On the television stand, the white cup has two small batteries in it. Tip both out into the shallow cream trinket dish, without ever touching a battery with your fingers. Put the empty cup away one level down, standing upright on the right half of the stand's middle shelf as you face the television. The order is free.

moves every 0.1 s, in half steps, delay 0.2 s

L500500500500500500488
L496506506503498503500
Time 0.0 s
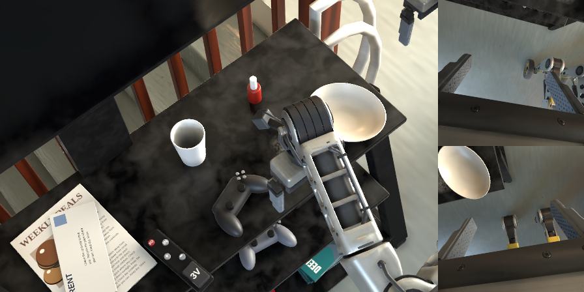C561 R577787467500600500579500561110e646743484 L513776377500600500579500561110e542746316

L488518516505496509500
L477538533509492516500
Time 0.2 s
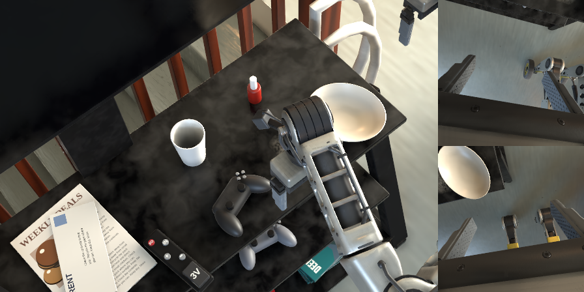C561 R577787467500600500579500561110e646743484 L513776377499600501578500562098e542746316

L462558552516486524500
L453570562522482529500
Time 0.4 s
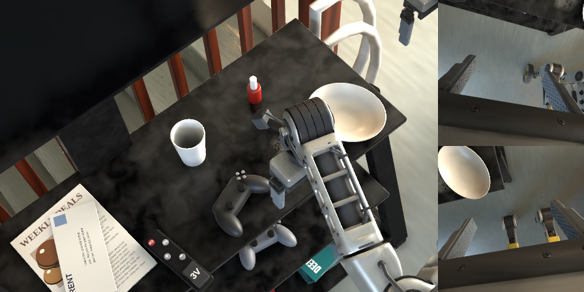C561 R577787467500600500579500561110e646743484 L510780381493600504577502564098e542747316

L450574567523482532500
L448574567524482534500
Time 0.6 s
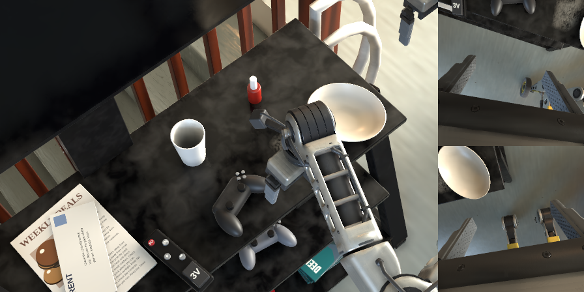C561 R577787467500600500579500561110e646743484 L505788388482598511572505570098e542747316

L449574569524480536500e484498522
L448574567524480536500e478500535
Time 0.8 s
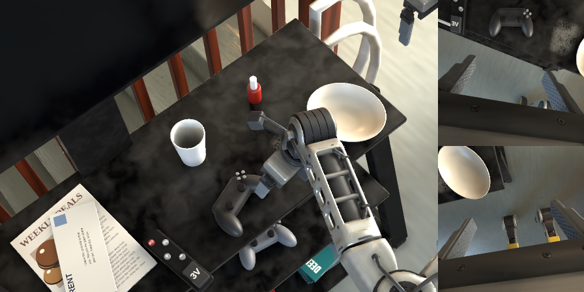C561 R577787467500600500579500561110e646743484 L499796395469594517566508575098e541746318

L451572568526482534500e474502548
L450570567526482534500e469502567
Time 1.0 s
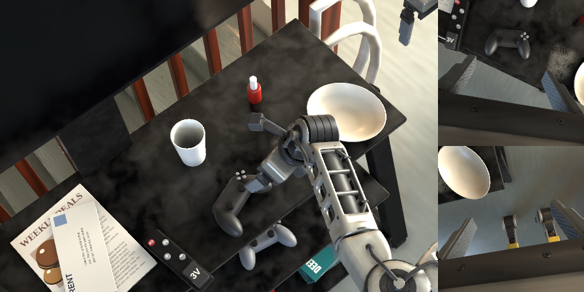C561 R577788467500600500579500561110e646743484 L493805402455587522558510581098e538746322

L450572567524482534500e467512580
L452572566524482534500e469526592
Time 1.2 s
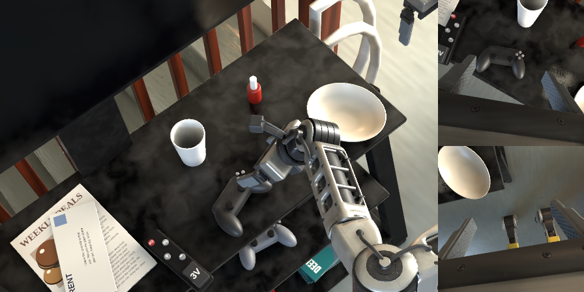C561 R577787467500600500579500561110e646743484 L488812410443578525551509586098e535746329

L452570566526482536500
L453566563526482534500
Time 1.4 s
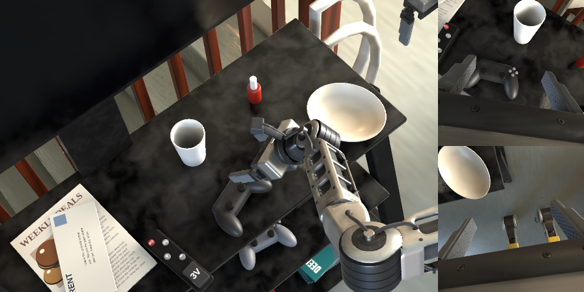C561 R577788467500600500579500561110e646743484 L482821417432568527544508590098e532749340

L458562558522484531500
L469548546518488524500
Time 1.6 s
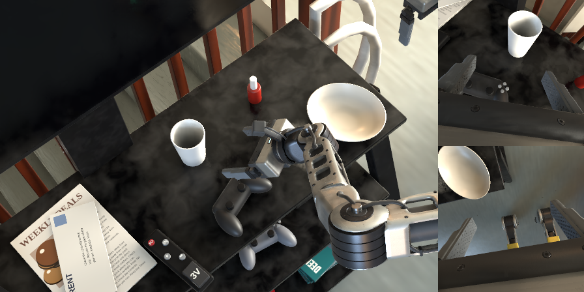C561 R577787467500600500579500561110e646743484 L477828424422556528537505593098e530755351

L481532531512490517500
L490516516507494510500
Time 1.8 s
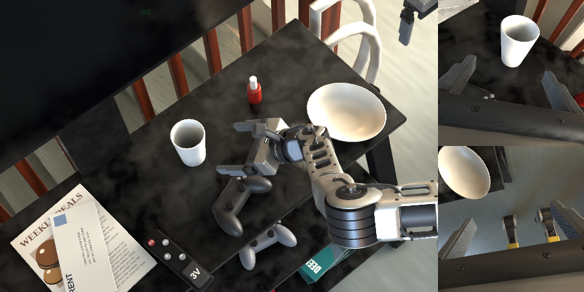C561 R577787467500600500579500561110e646743484 L473834429416547528532501595098e531762360

hold
hold
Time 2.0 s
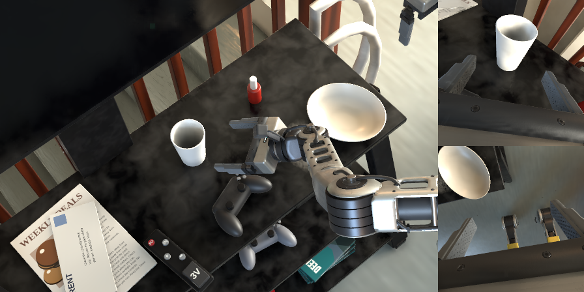C561 R577787467500600500579500561110e646743484 L472836431414543527529500596098e532765363

L496500501
L485502505
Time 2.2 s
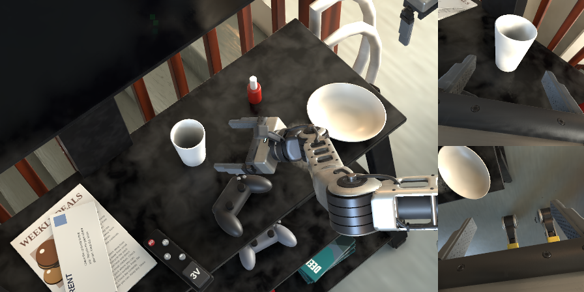C561 R577787467500600500579500561110e646743484 L472836431413542527529500596098e532765363

L471504509e503500522
L454506513
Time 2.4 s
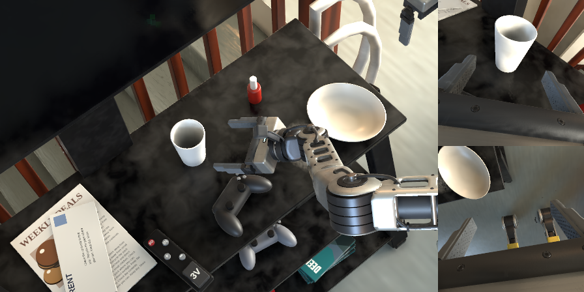C561 R577787467500600500579500561110e646743484 L471836432413542527529500596098e532766364

L440508517
L438516518
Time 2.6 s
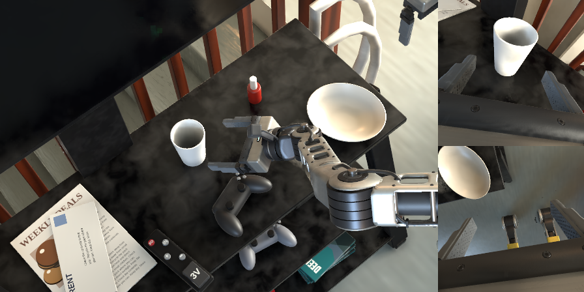C561 R577787467500600500579500561110e646743484 L466837433413542527529500596098e532766367

L440520517
L448524515498500501500
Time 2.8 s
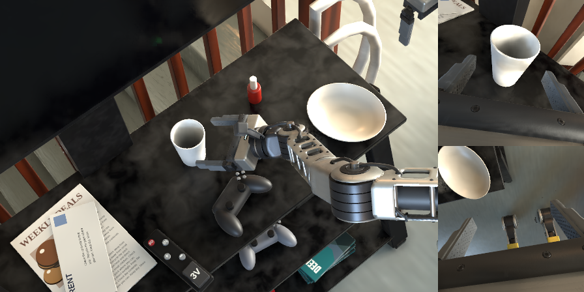C561 R577787467500600500579500561110e646743484 L459838435413542527529500596098e534769372

L456526514
L470520510
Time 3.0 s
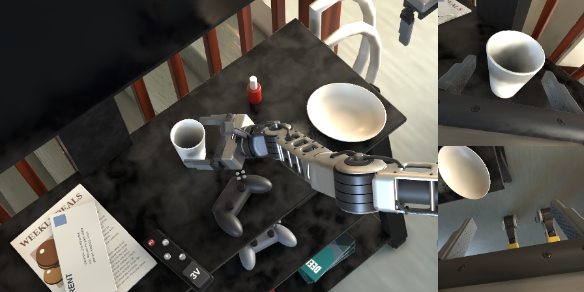C561 R577787467500600500579500561110e646743484 L453841437413542526529500596098e537774378

L485512505
L494506502
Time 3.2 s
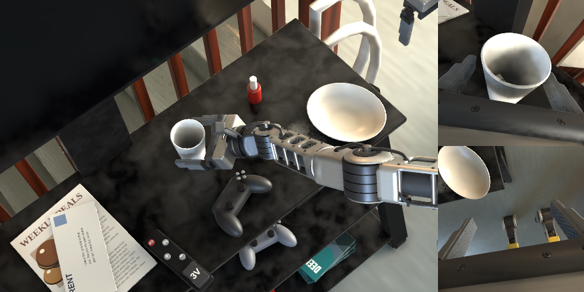C561 R577787467500600500579500561110e646743484 L449843438413542526529500596098e542780384

L498502501
hold
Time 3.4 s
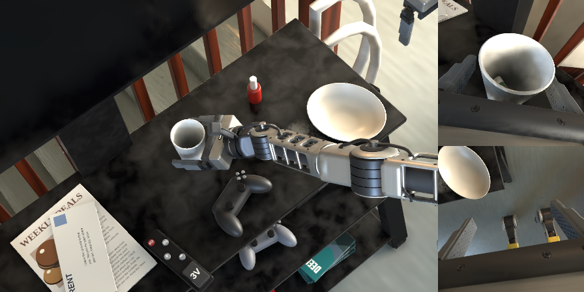C561 R577787467500600500579500561110e646743484 L448844438413542526529501596098e544782387

L499500498500500500460
L500500500500500500460
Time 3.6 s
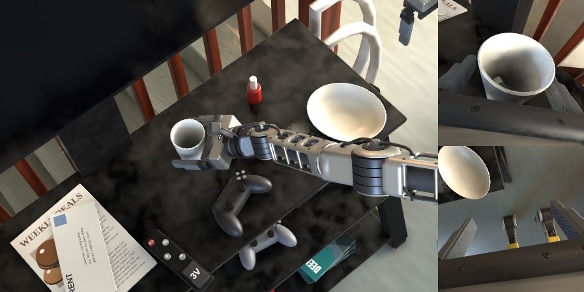C561 R577787467500600500579500561110e646743484 L448844438413542526529500596098e544782387

L500500500500500500467
L500500500
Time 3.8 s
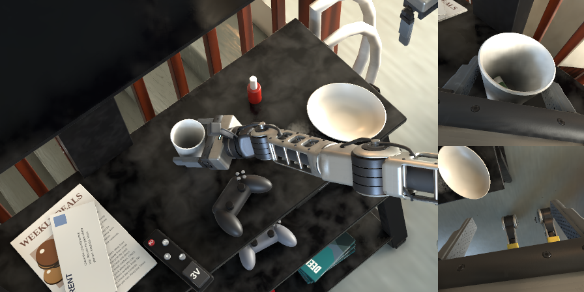C561 R577787467500600500579500561110e646743484 L448844438413542526529500596069e544782387

L500498500
L500490500
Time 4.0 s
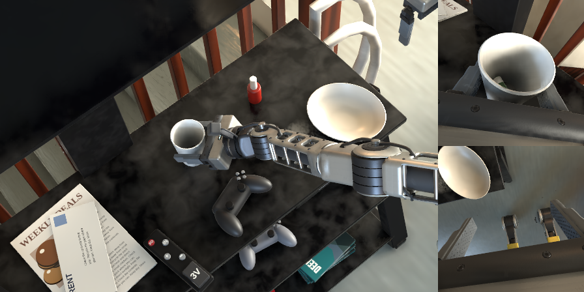C561 R577787467500600500579500561110e646743484 L448844438413542526529501596069e544782387

L500480500
L498462501
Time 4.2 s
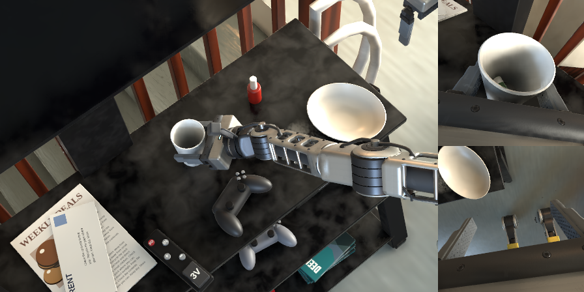C561 R577788467500600500579500561110e646743484 L448843438413542526529501596069e543781386

L500450500
L499456498e474454477
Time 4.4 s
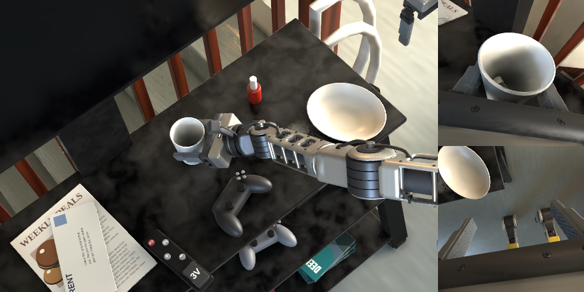C561 R577787467500600500579500561110e646743484 L448840438413542526529501596069e540777383

L500470500
L500484500
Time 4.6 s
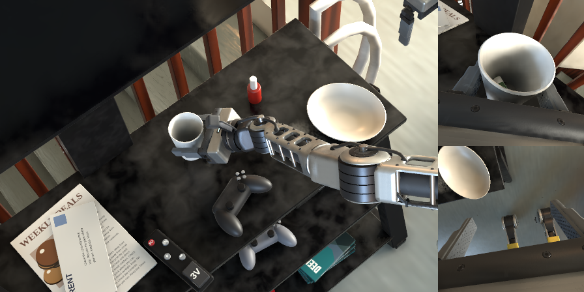C561 R577787467500600500579500561110e646743484 L448835438413542527529500596069e537771380

hold
hold
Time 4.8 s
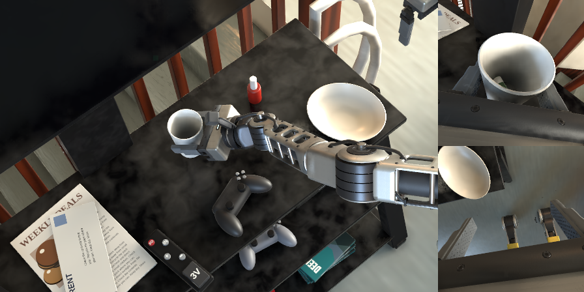C561 R577787467500600500579500561110e646743484 L448833438413542526529501596069e536769379

hold
hold
L513500502495504504500
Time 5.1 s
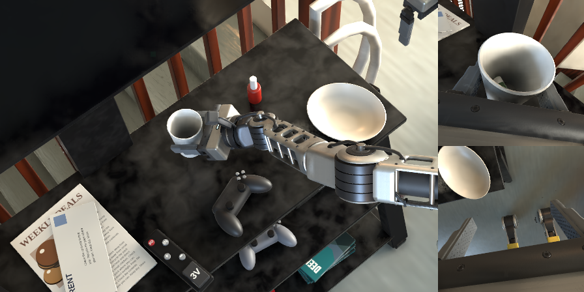C561 R577787467500600500579500561110e646743484 L448833438413542526529500596069e536769379

L529500505487510506500
L552498506476520512500
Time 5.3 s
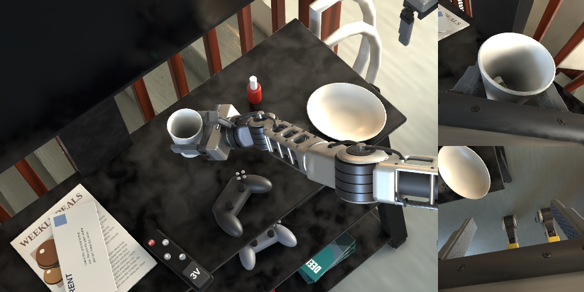C561 R577787467500600500579500561110e646743484 L450833439413542527532504595069e536769378

L574498508468526517500
L585498510462530521500e488484464
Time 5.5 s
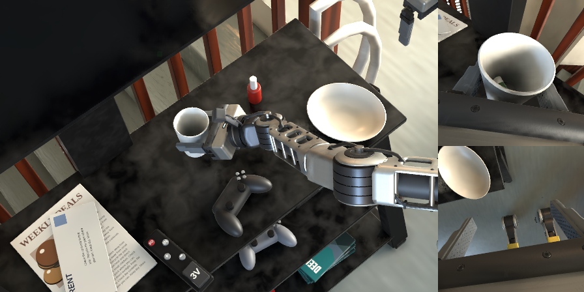C561 R577787467500600500579500561110e646743484 L455833439414541530537512592069e534767375

L590498513461532521500e492492463
L590498513461532521500e495494470
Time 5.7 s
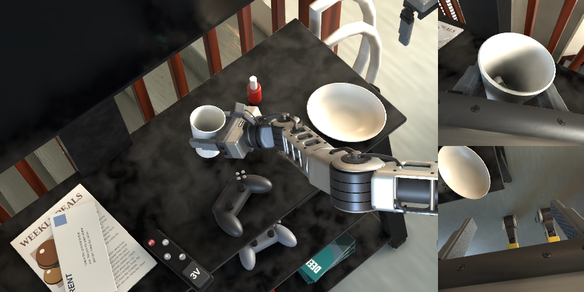C561 R577787467500600500579500561110e646743484 L464833440414539534546528585069e533765371

L590498513461532521500e496492480
L592500512459532522500e498498486
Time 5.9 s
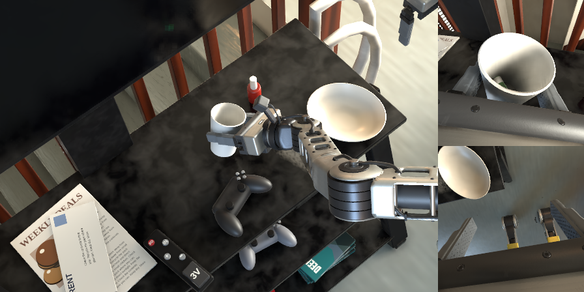C561 R577787467500600500579500561110e646743484 L475832441416537538553543573069e532764367

L592500512459532522500e499500490
L592500512459532522500e500504494
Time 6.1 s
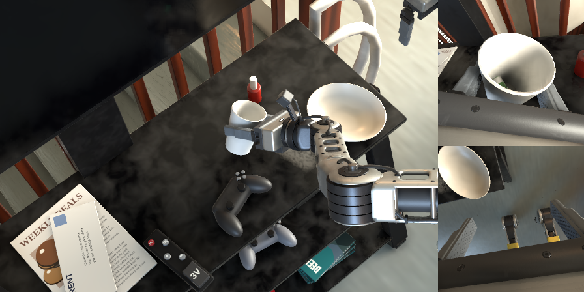C561 R577788467500600500579500561110e646743484 L485832443418537543557558559069e532763366

L592502510459532522500e500502500
L592502510460532519500e501504504
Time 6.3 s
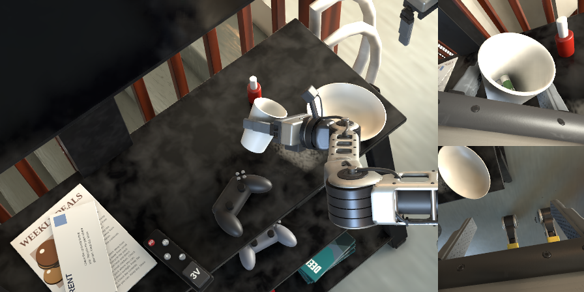C561 R577787467500600500579500561110e646743484 L495832444420537547557571541069e532764365

L590500513461532521500e502506508
L580502512462530521500
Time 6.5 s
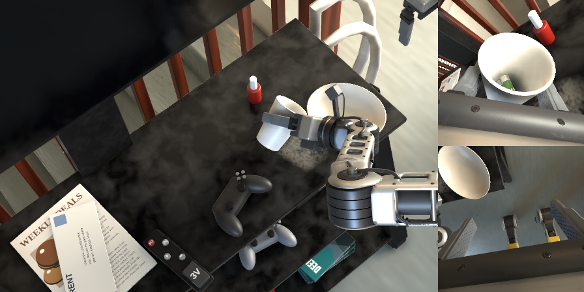C561 R577787467500600500579500561110e646743484 L505832445423539551556580523069e532764365

L563502513464526520500e503500522
L545500517467522521500e504506520
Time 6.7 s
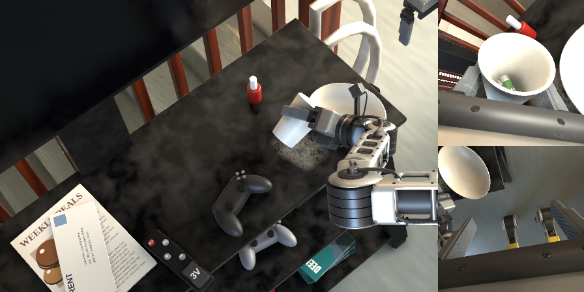C561 R577787467500600500579500561110e646743484 L514833446426541554550586504069e532764367

L532502515467520521500
L519502515469518522500
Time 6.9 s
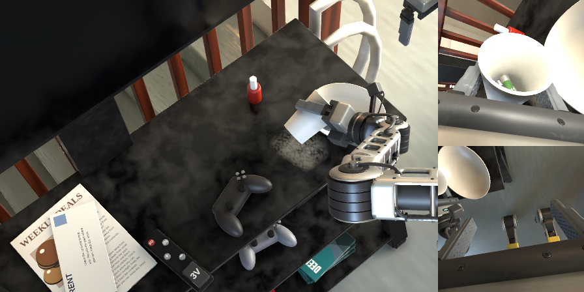C561 R577787467500600500579500561110e646743484 L520833448427542555543590489069e532765369

L512500517471518522500e505508515
L511502515473516521500
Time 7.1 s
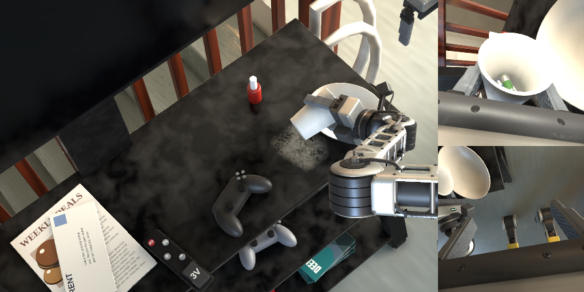C561 R577787467500600500579500561110e646743484 L522833450428542555534591475069e533764372

L510502511473516521500
L509500514471516522500e505504515
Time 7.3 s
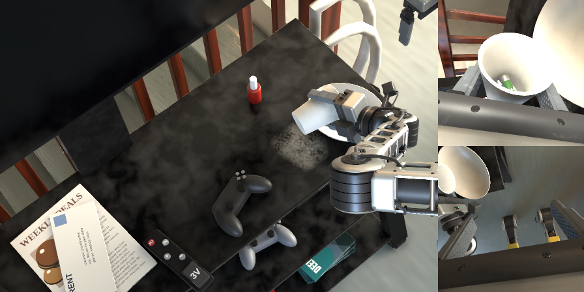C561 R577787467500600500579500561110e646743484 L523833451428542555525590463069e533765373

L508502512471516522500e506510511
L510504511473516521500e504498520
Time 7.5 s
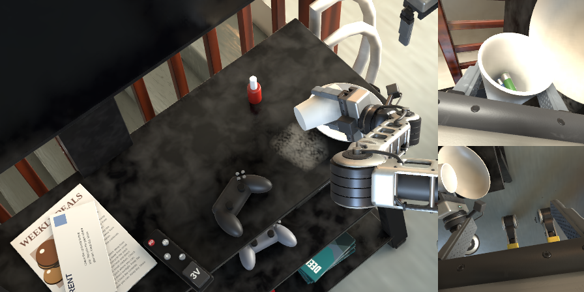C561 R577787467500600500579500561110e646743484 L524833453428542555514587452069e534765375

L510504511473516521500e504498518
L510502511471516522500e505508509
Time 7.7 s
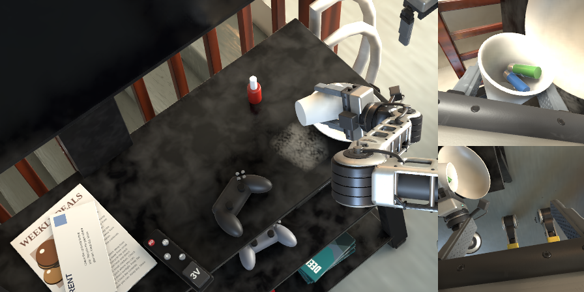C561 R577788467500600500579500561110e646743484 L525834454428542555504582443069e534766377

L509502510471516520500
L509500510473516521500
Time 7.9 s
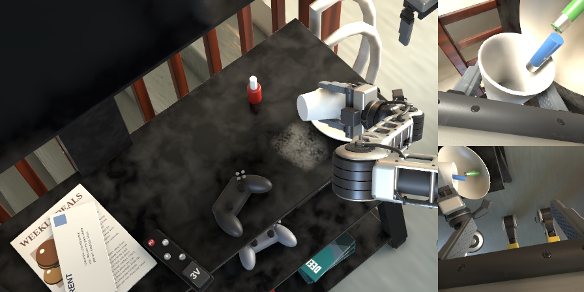C561 R577787467500600500579500561110e646743484 L527834455428542555494575434069e535766378

L509500510475516521500e503502510
L506500506480512515500e503510501
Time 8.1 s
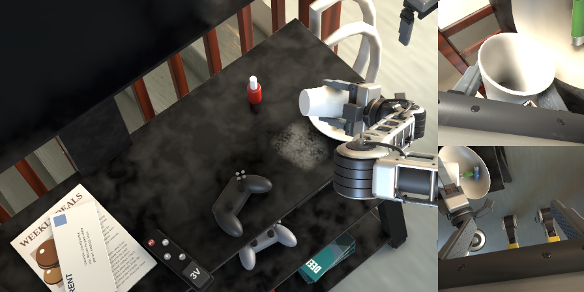C561 R577787467500600500579500561110e646743484 L528834457428542555481564426069e535766380

L503500503487508511500e501502504
L503498501493504504500
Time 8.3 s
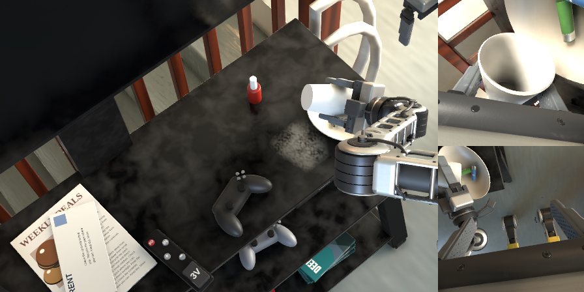C561 R577788467500600500579500561110e646743484 L528835457428542555476559423069e536767380

hold
L500500500500500500500
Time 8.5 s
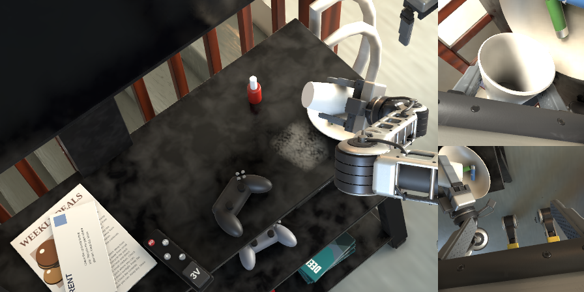C561 R577788467500600500579500561110e646743484 L529834458428542555473556422069e536766381

hold
hold
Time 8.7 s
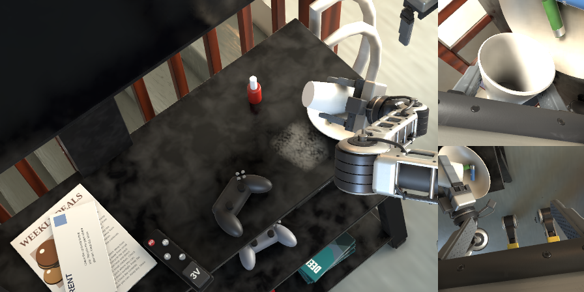C561 R577787467500600500579500561110e646743484 L529834458428542555473556422069e536766381

L501498496505496496500
L501494491513492489500
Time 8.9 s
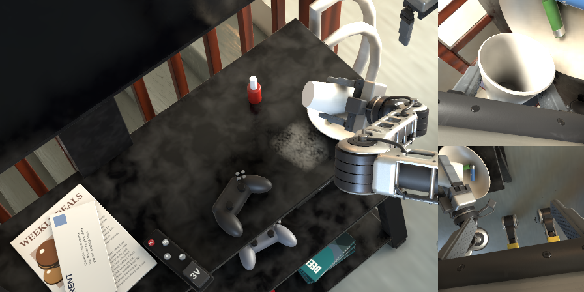C561 R577787467500600500579500561110e646743484 L529835458428542555473556422069e536766381

L503490482524486477500
L503486476534480468500
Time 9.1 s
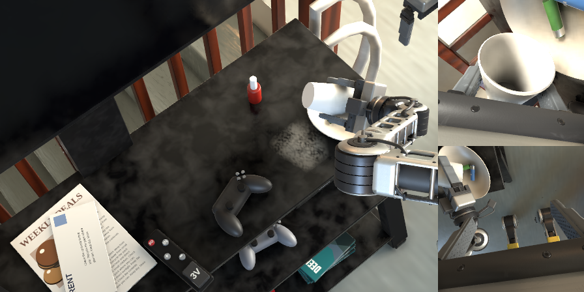C561 R577787467500600500579500561110e646743484 L529834457428542555478561424069e535767380

L505484469541478464500
L504484467542476461500
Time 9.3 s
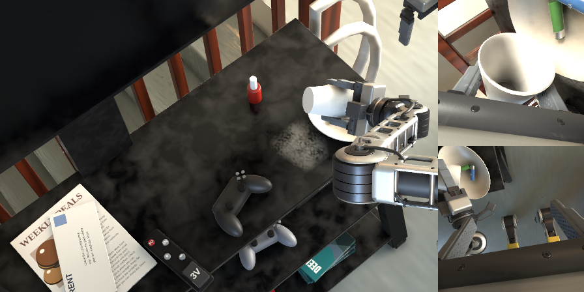C561 R577787467500600500579500561110e646743484 L529833454429544555491572431069e534768375

L507488462542476461500e493504446
L510490459542476461500e495502445
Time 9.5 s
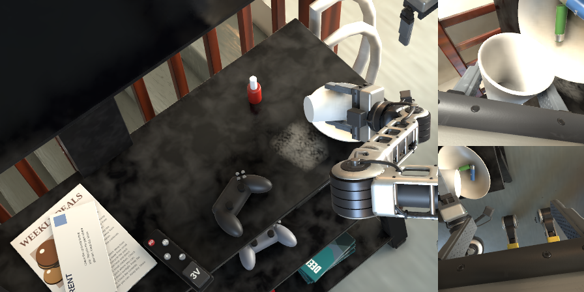C561 R577787467500600500579500561110e646743484 L530831450431546556509582444069e533769368

L512496454542476461500
L515502449542476461500
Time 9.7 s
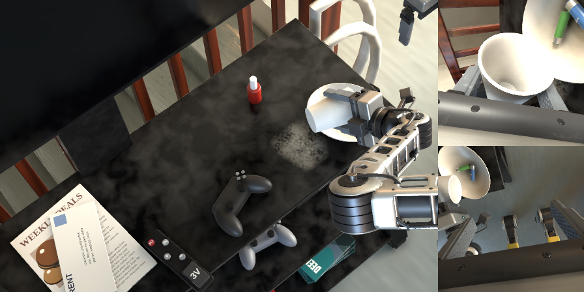C561 R577787467500600500579500561110e646743484 L531830446433547557526587459069e532769362

L518506444542476461500
L519508441542476461500
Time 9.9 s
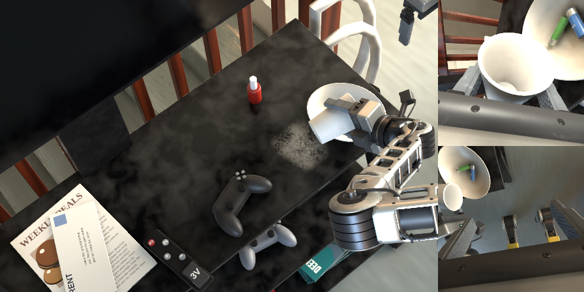C561 R577787467500600500579500561110e646743484 L532830440434548558543587477069e533770355

L520512439542476461500
L522516438542476461500e511500442
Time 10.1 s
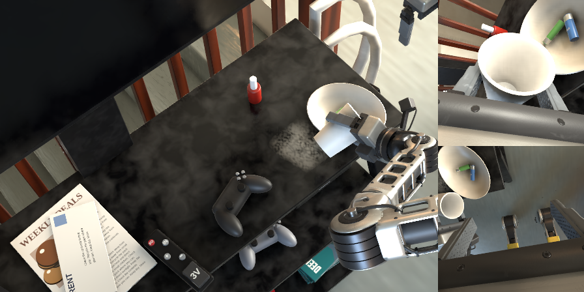C561 R577787467500600500579500561110e646743484 L534831433436548560557582495069e534771347

L522524438542476461500e513500450
L519536443542476461500e516508457
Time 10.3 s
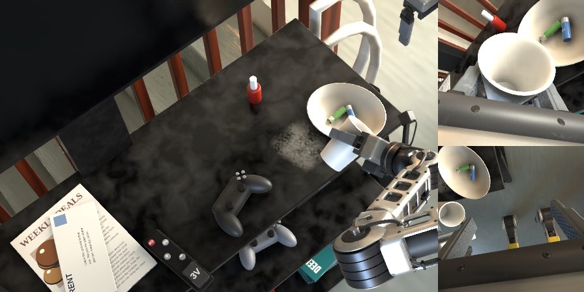C561 R577787467500600500579500561110e646743484 L537833425438547563570569518069e535771341

L515560449542476461500e514520472
L510582459538478462500
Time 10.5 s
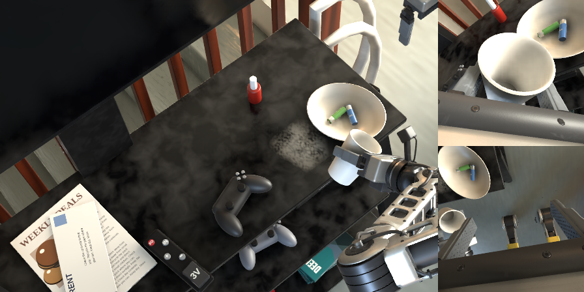C561 R577787467500600500579500561110e646743484 L539836420439546564576557531069e537772336

L504600473532482469500
L500610487527484474500
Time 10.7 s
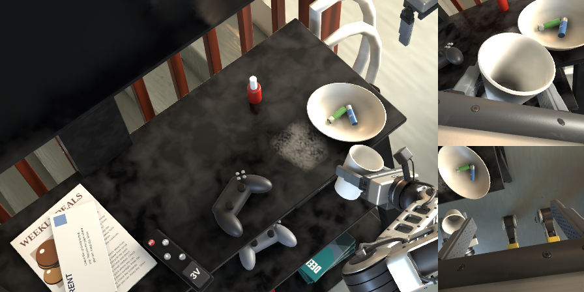C561 R577788467500600500579500561110e646743484 L540845415440545566580540545069e538776334

L498614492524486477500e524566536
L496614493522486478500e529564537
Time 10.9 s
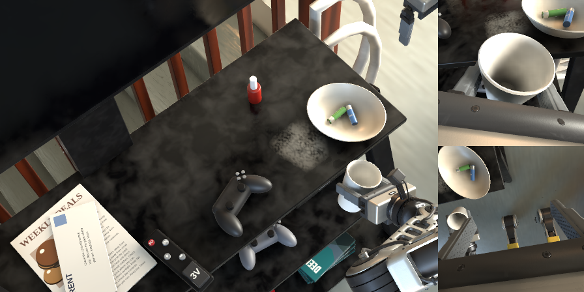C561 R577787467500600500579500561110e646743484 L540858414440544567580527553069e541783337

L496606495520488479500e534562533
L498594494517488480500e537558530
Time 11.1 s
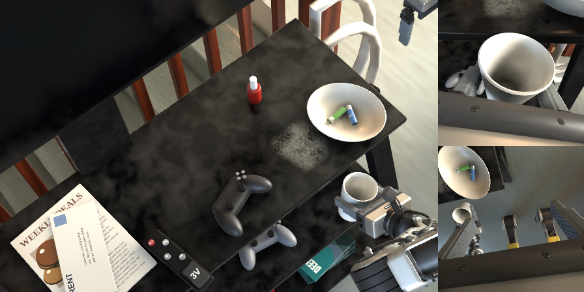C561 R577787467500600500579500561110e646743484 L540870413440542568579516559069e544790341

L498568494512492486500
L499540496508494491500
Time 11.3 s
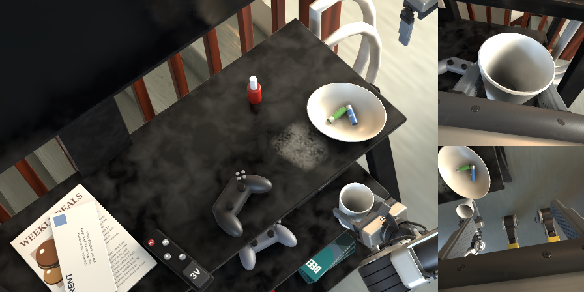C561 R577787467500600500579500561110e646743484 L539883412441542569577504564069e548797345

L497518499
L500506500
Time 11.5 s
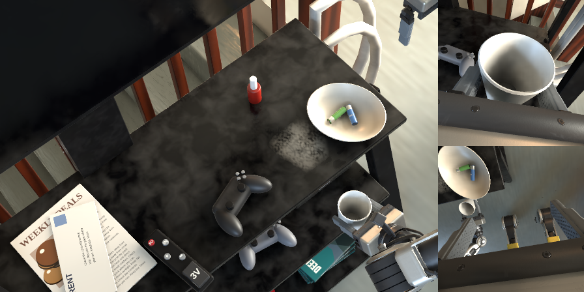C561 R577787467500600500579500561110e646743484 L539886412441542569576501565069e551800346

hold
hold
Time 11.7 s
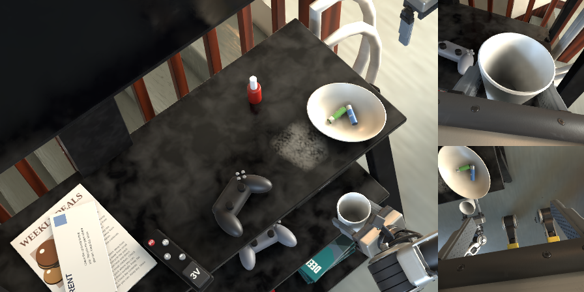C561 R577787467500600500579500561110e646743484 L539887412441542568576500565069e551801346

hold
R500508500e500508500 L500508500e498508501
R500524500e500524500 L500522500e498524501
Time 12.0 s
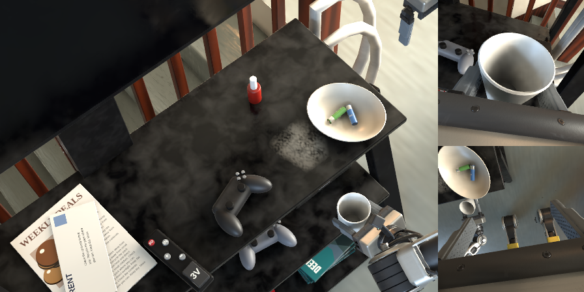C561 R577787467500600500579500561110e646743484 L539887412441542568576500565069e551801346

R500540500e500538500 L500538500e500538500
R500550500e500546500 L500548500e503546503
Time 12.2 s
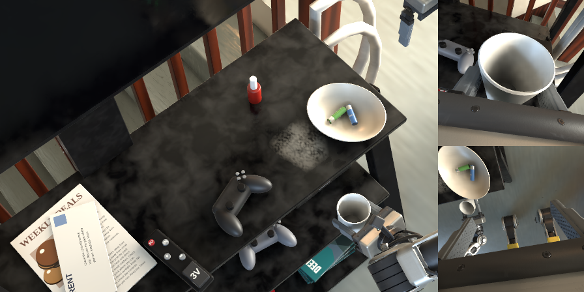C561 R577790467500600500579500561110e646745484 L539890412441542568576501565069e551803347

R500552500e501548502 L500552500e506548504
R500546500e500544500 L500548500e505544503
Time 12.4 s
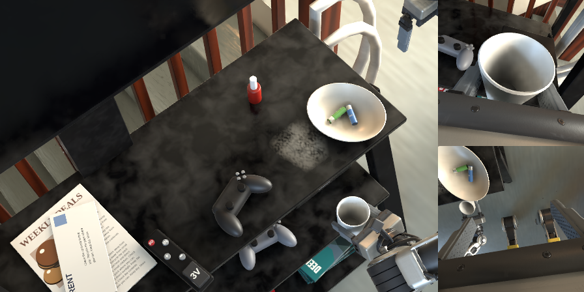C561 R577796467500600500579500561110e646751484 L539895412441542568576500565069e552808347

R500538500e500540500 L500538500e499538498
R500538500e500540500 L500536500e497538499
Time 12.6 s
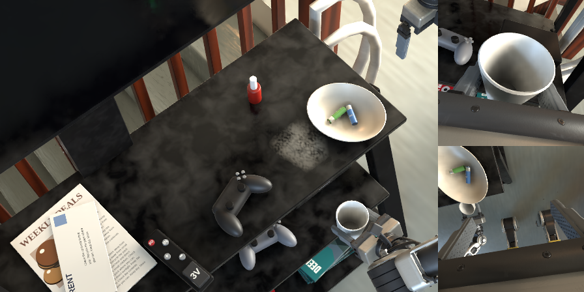C561 R577801467500600500579500561110e646756484 L539901412441542569576501565069e552814347

R500538500e500540500 L500538500e497538499
R500530500e499534498 L500530500e494534496
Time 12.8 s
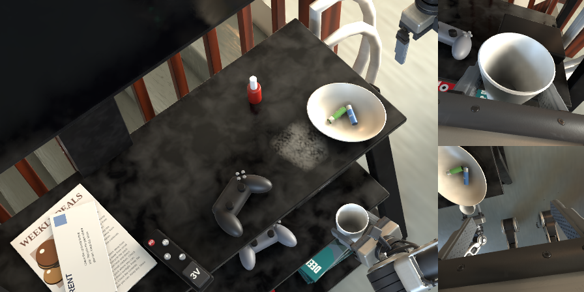C561 R577805467500600500579500561110e646760484 L539905412441542568576501565069e552818347

R500514500e499520498 L500514500e494518494
hold
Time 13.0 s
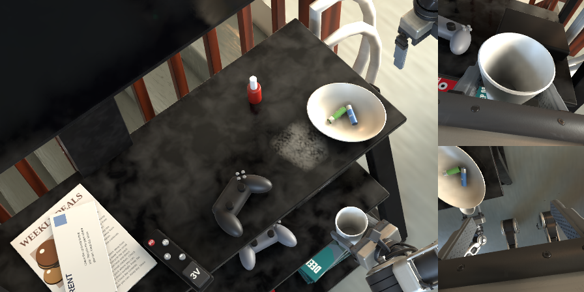C561 R577809467500600500579500561110e646764484 L539908412441542568576501565069e552822347

hold
hold
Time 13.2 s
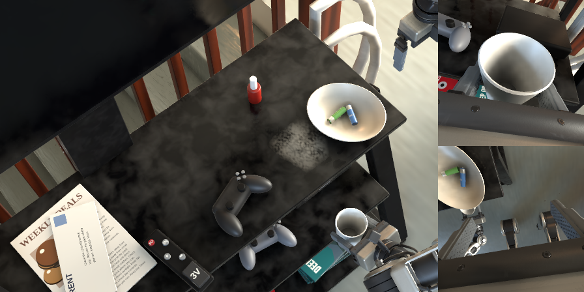C561 R577809467500600500579500561110e646765484 L539909412441542568576501565069e551822346

hold
L489500512
L477500526
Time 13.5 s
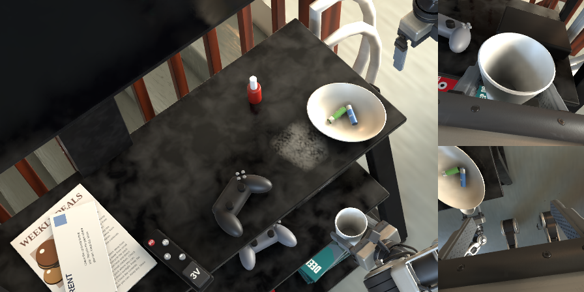C561 R577809467500600500579500561110e646765484 L539909412441542568576501565069e551822346

L460502546
L448504561
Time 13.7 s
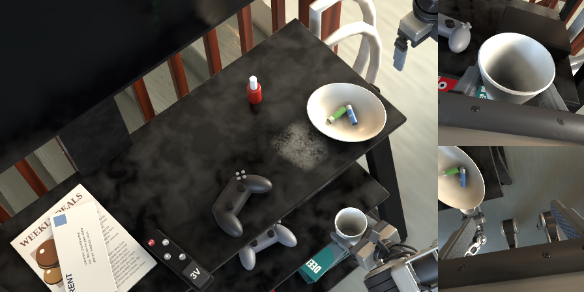C561 R577809467500600500579500561110e646765484 L537909414440542568576501565069e551822348

L442504567e498504547
L450510560499500498500e503506549
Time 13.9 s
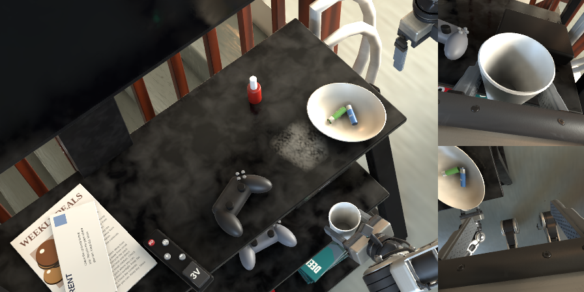C561 R577809467500600500579500561110e646765484 L533909420441542569576500565069e551823352

L465518543e511512541
L480522521
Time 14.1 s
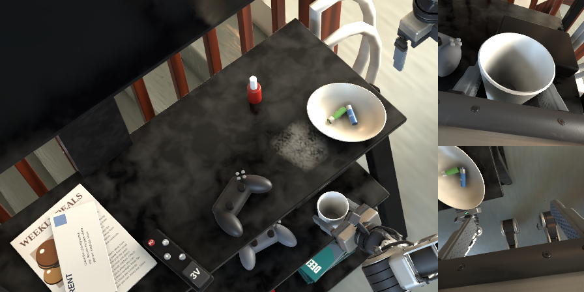C561 R577809467500600500579500561110e646765484 L526910427441542569576500565069e551824357

L490518509
L497510503
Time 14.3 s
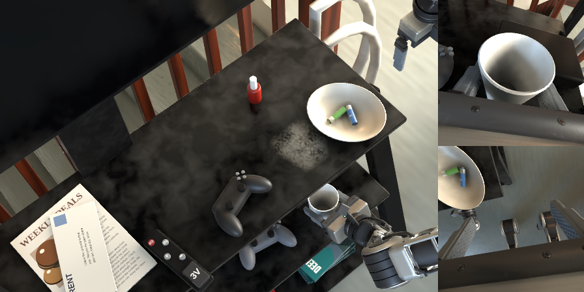C561 R577809467500600500579500561110e646765484 L523912431441542569576500565069e553825361

hold
hold
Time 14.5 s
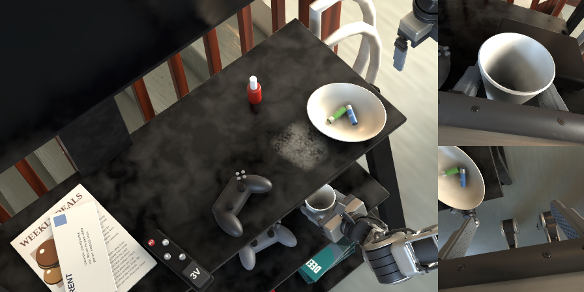C561 R577809467500600500579500561110e646765484 L522914432441542569576500565069e554826362

hold
hold
L501502497
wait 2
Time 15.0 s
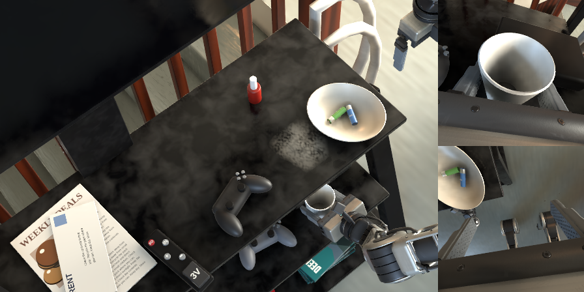C561 R577809467500600500579500561110e646765484 L522914432441542569576500565069e554826362

hold
L500504500500500500529
L501504497
L508500491
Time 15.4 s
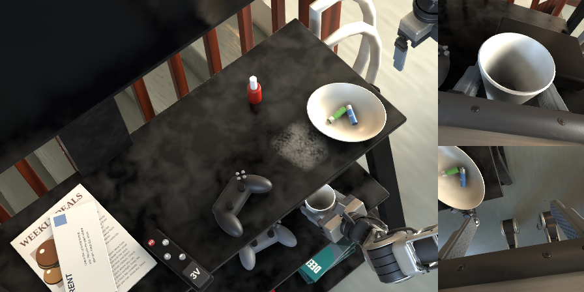C561 R577809467500600500579500561110e646765484 L522914432441542569576500565069e554827362

L517494482
L532490462
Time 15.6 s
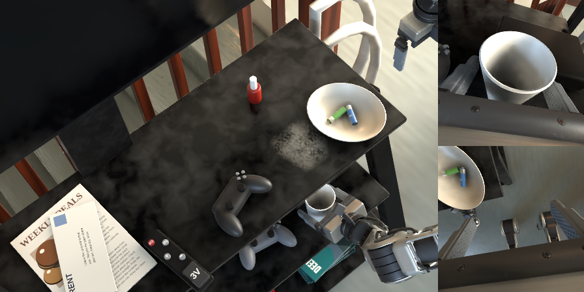C561 R577809467500600500579500561110e646765484 L522914431441542569576500565098e554827361

L546486447
L552482439e487484454
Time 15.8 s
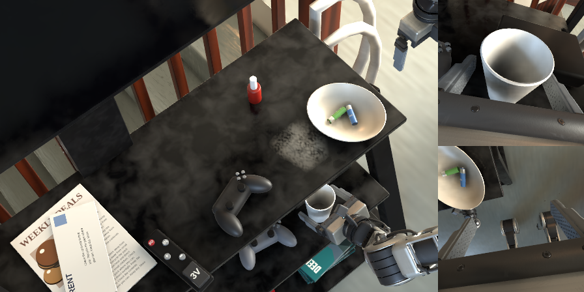C561 R577809467500600500579500561110e646765484 L525914429441542569576500565098e553826357

L550484442e491486459
L540488454e496492468
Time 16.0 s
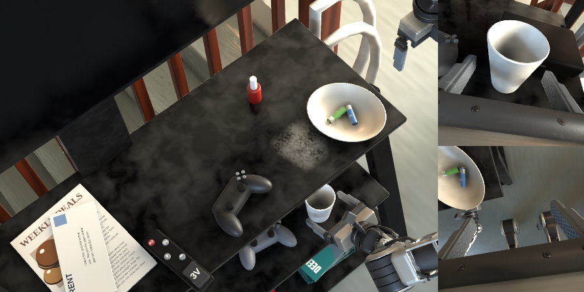C561 R577809467500600500579500561110e646765484 L531912422441542568576500565098e552824352

L526492469502500499500e500494479
L512496486
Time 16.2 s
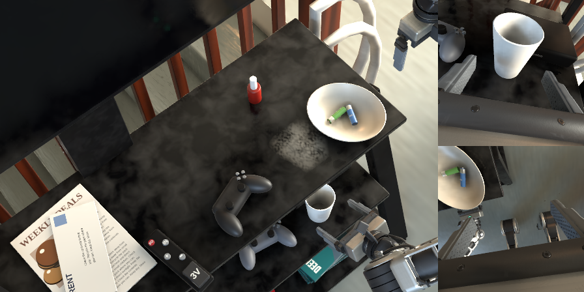C561 R577809467500600500579500561110e646765484 L536910416441543568576500565098e551823348

L505500496
hold
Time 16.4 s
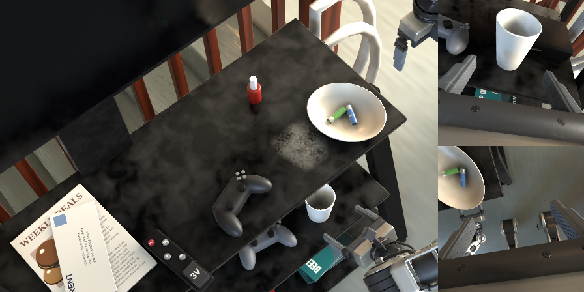C561 R577809467500600500579500561110e646765484 L538909413441542569576500565098e551823347

hold
hold
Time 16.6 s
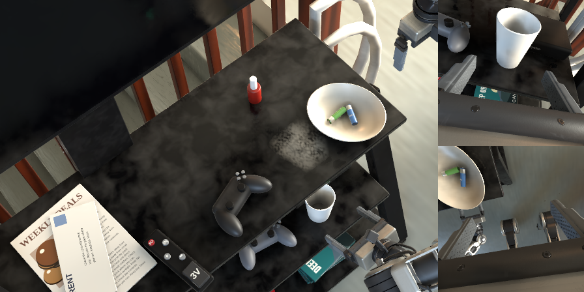C561 R577809467500600500579500561110e646765484 L538909413441542569576499565098e551823347

hold
hold
L499498503
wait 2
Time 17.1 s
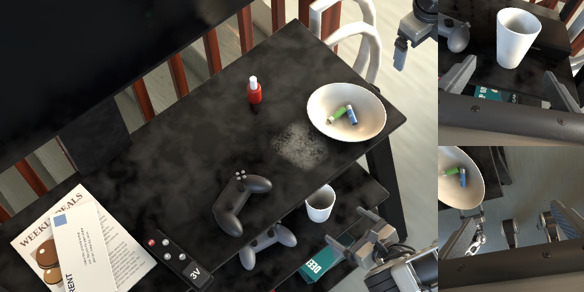C561 R577809467500600500579500561110e646765484 L538909413441542569576499565098e551823347

hold
hold
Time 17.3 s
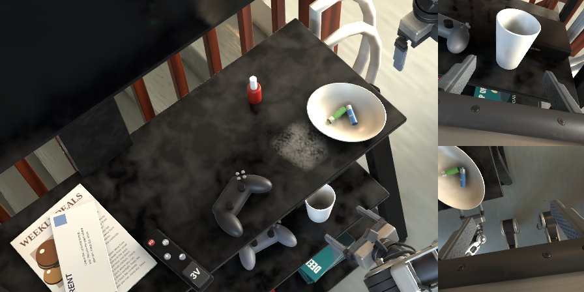C561 R577809467500600500579500561110e646765484 L538909413441542569576499565098e551823347

hold
hold
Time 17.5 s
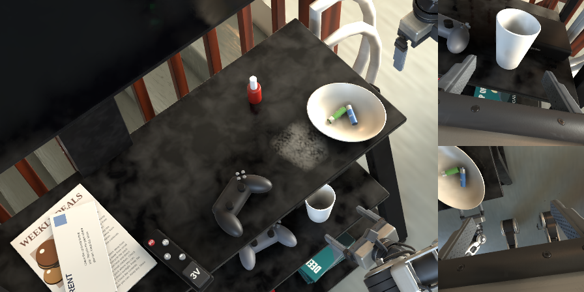C561 R577809467500600500579500561110e646765484 L538909413441542569576499565098e551823347

hold
hold
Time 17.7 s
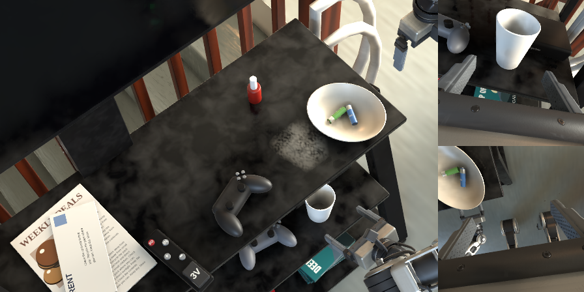C561 R577809467500600500579500561110e646765484 L538909413441542569576499565098e551823347

hold
hold
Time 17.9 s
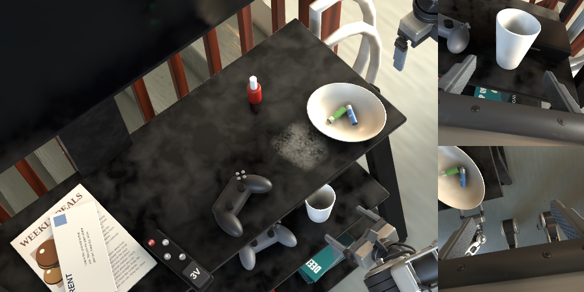C561 R577809467500600500579500561110e646765484 L538909413441542569576499565098e551823347

done
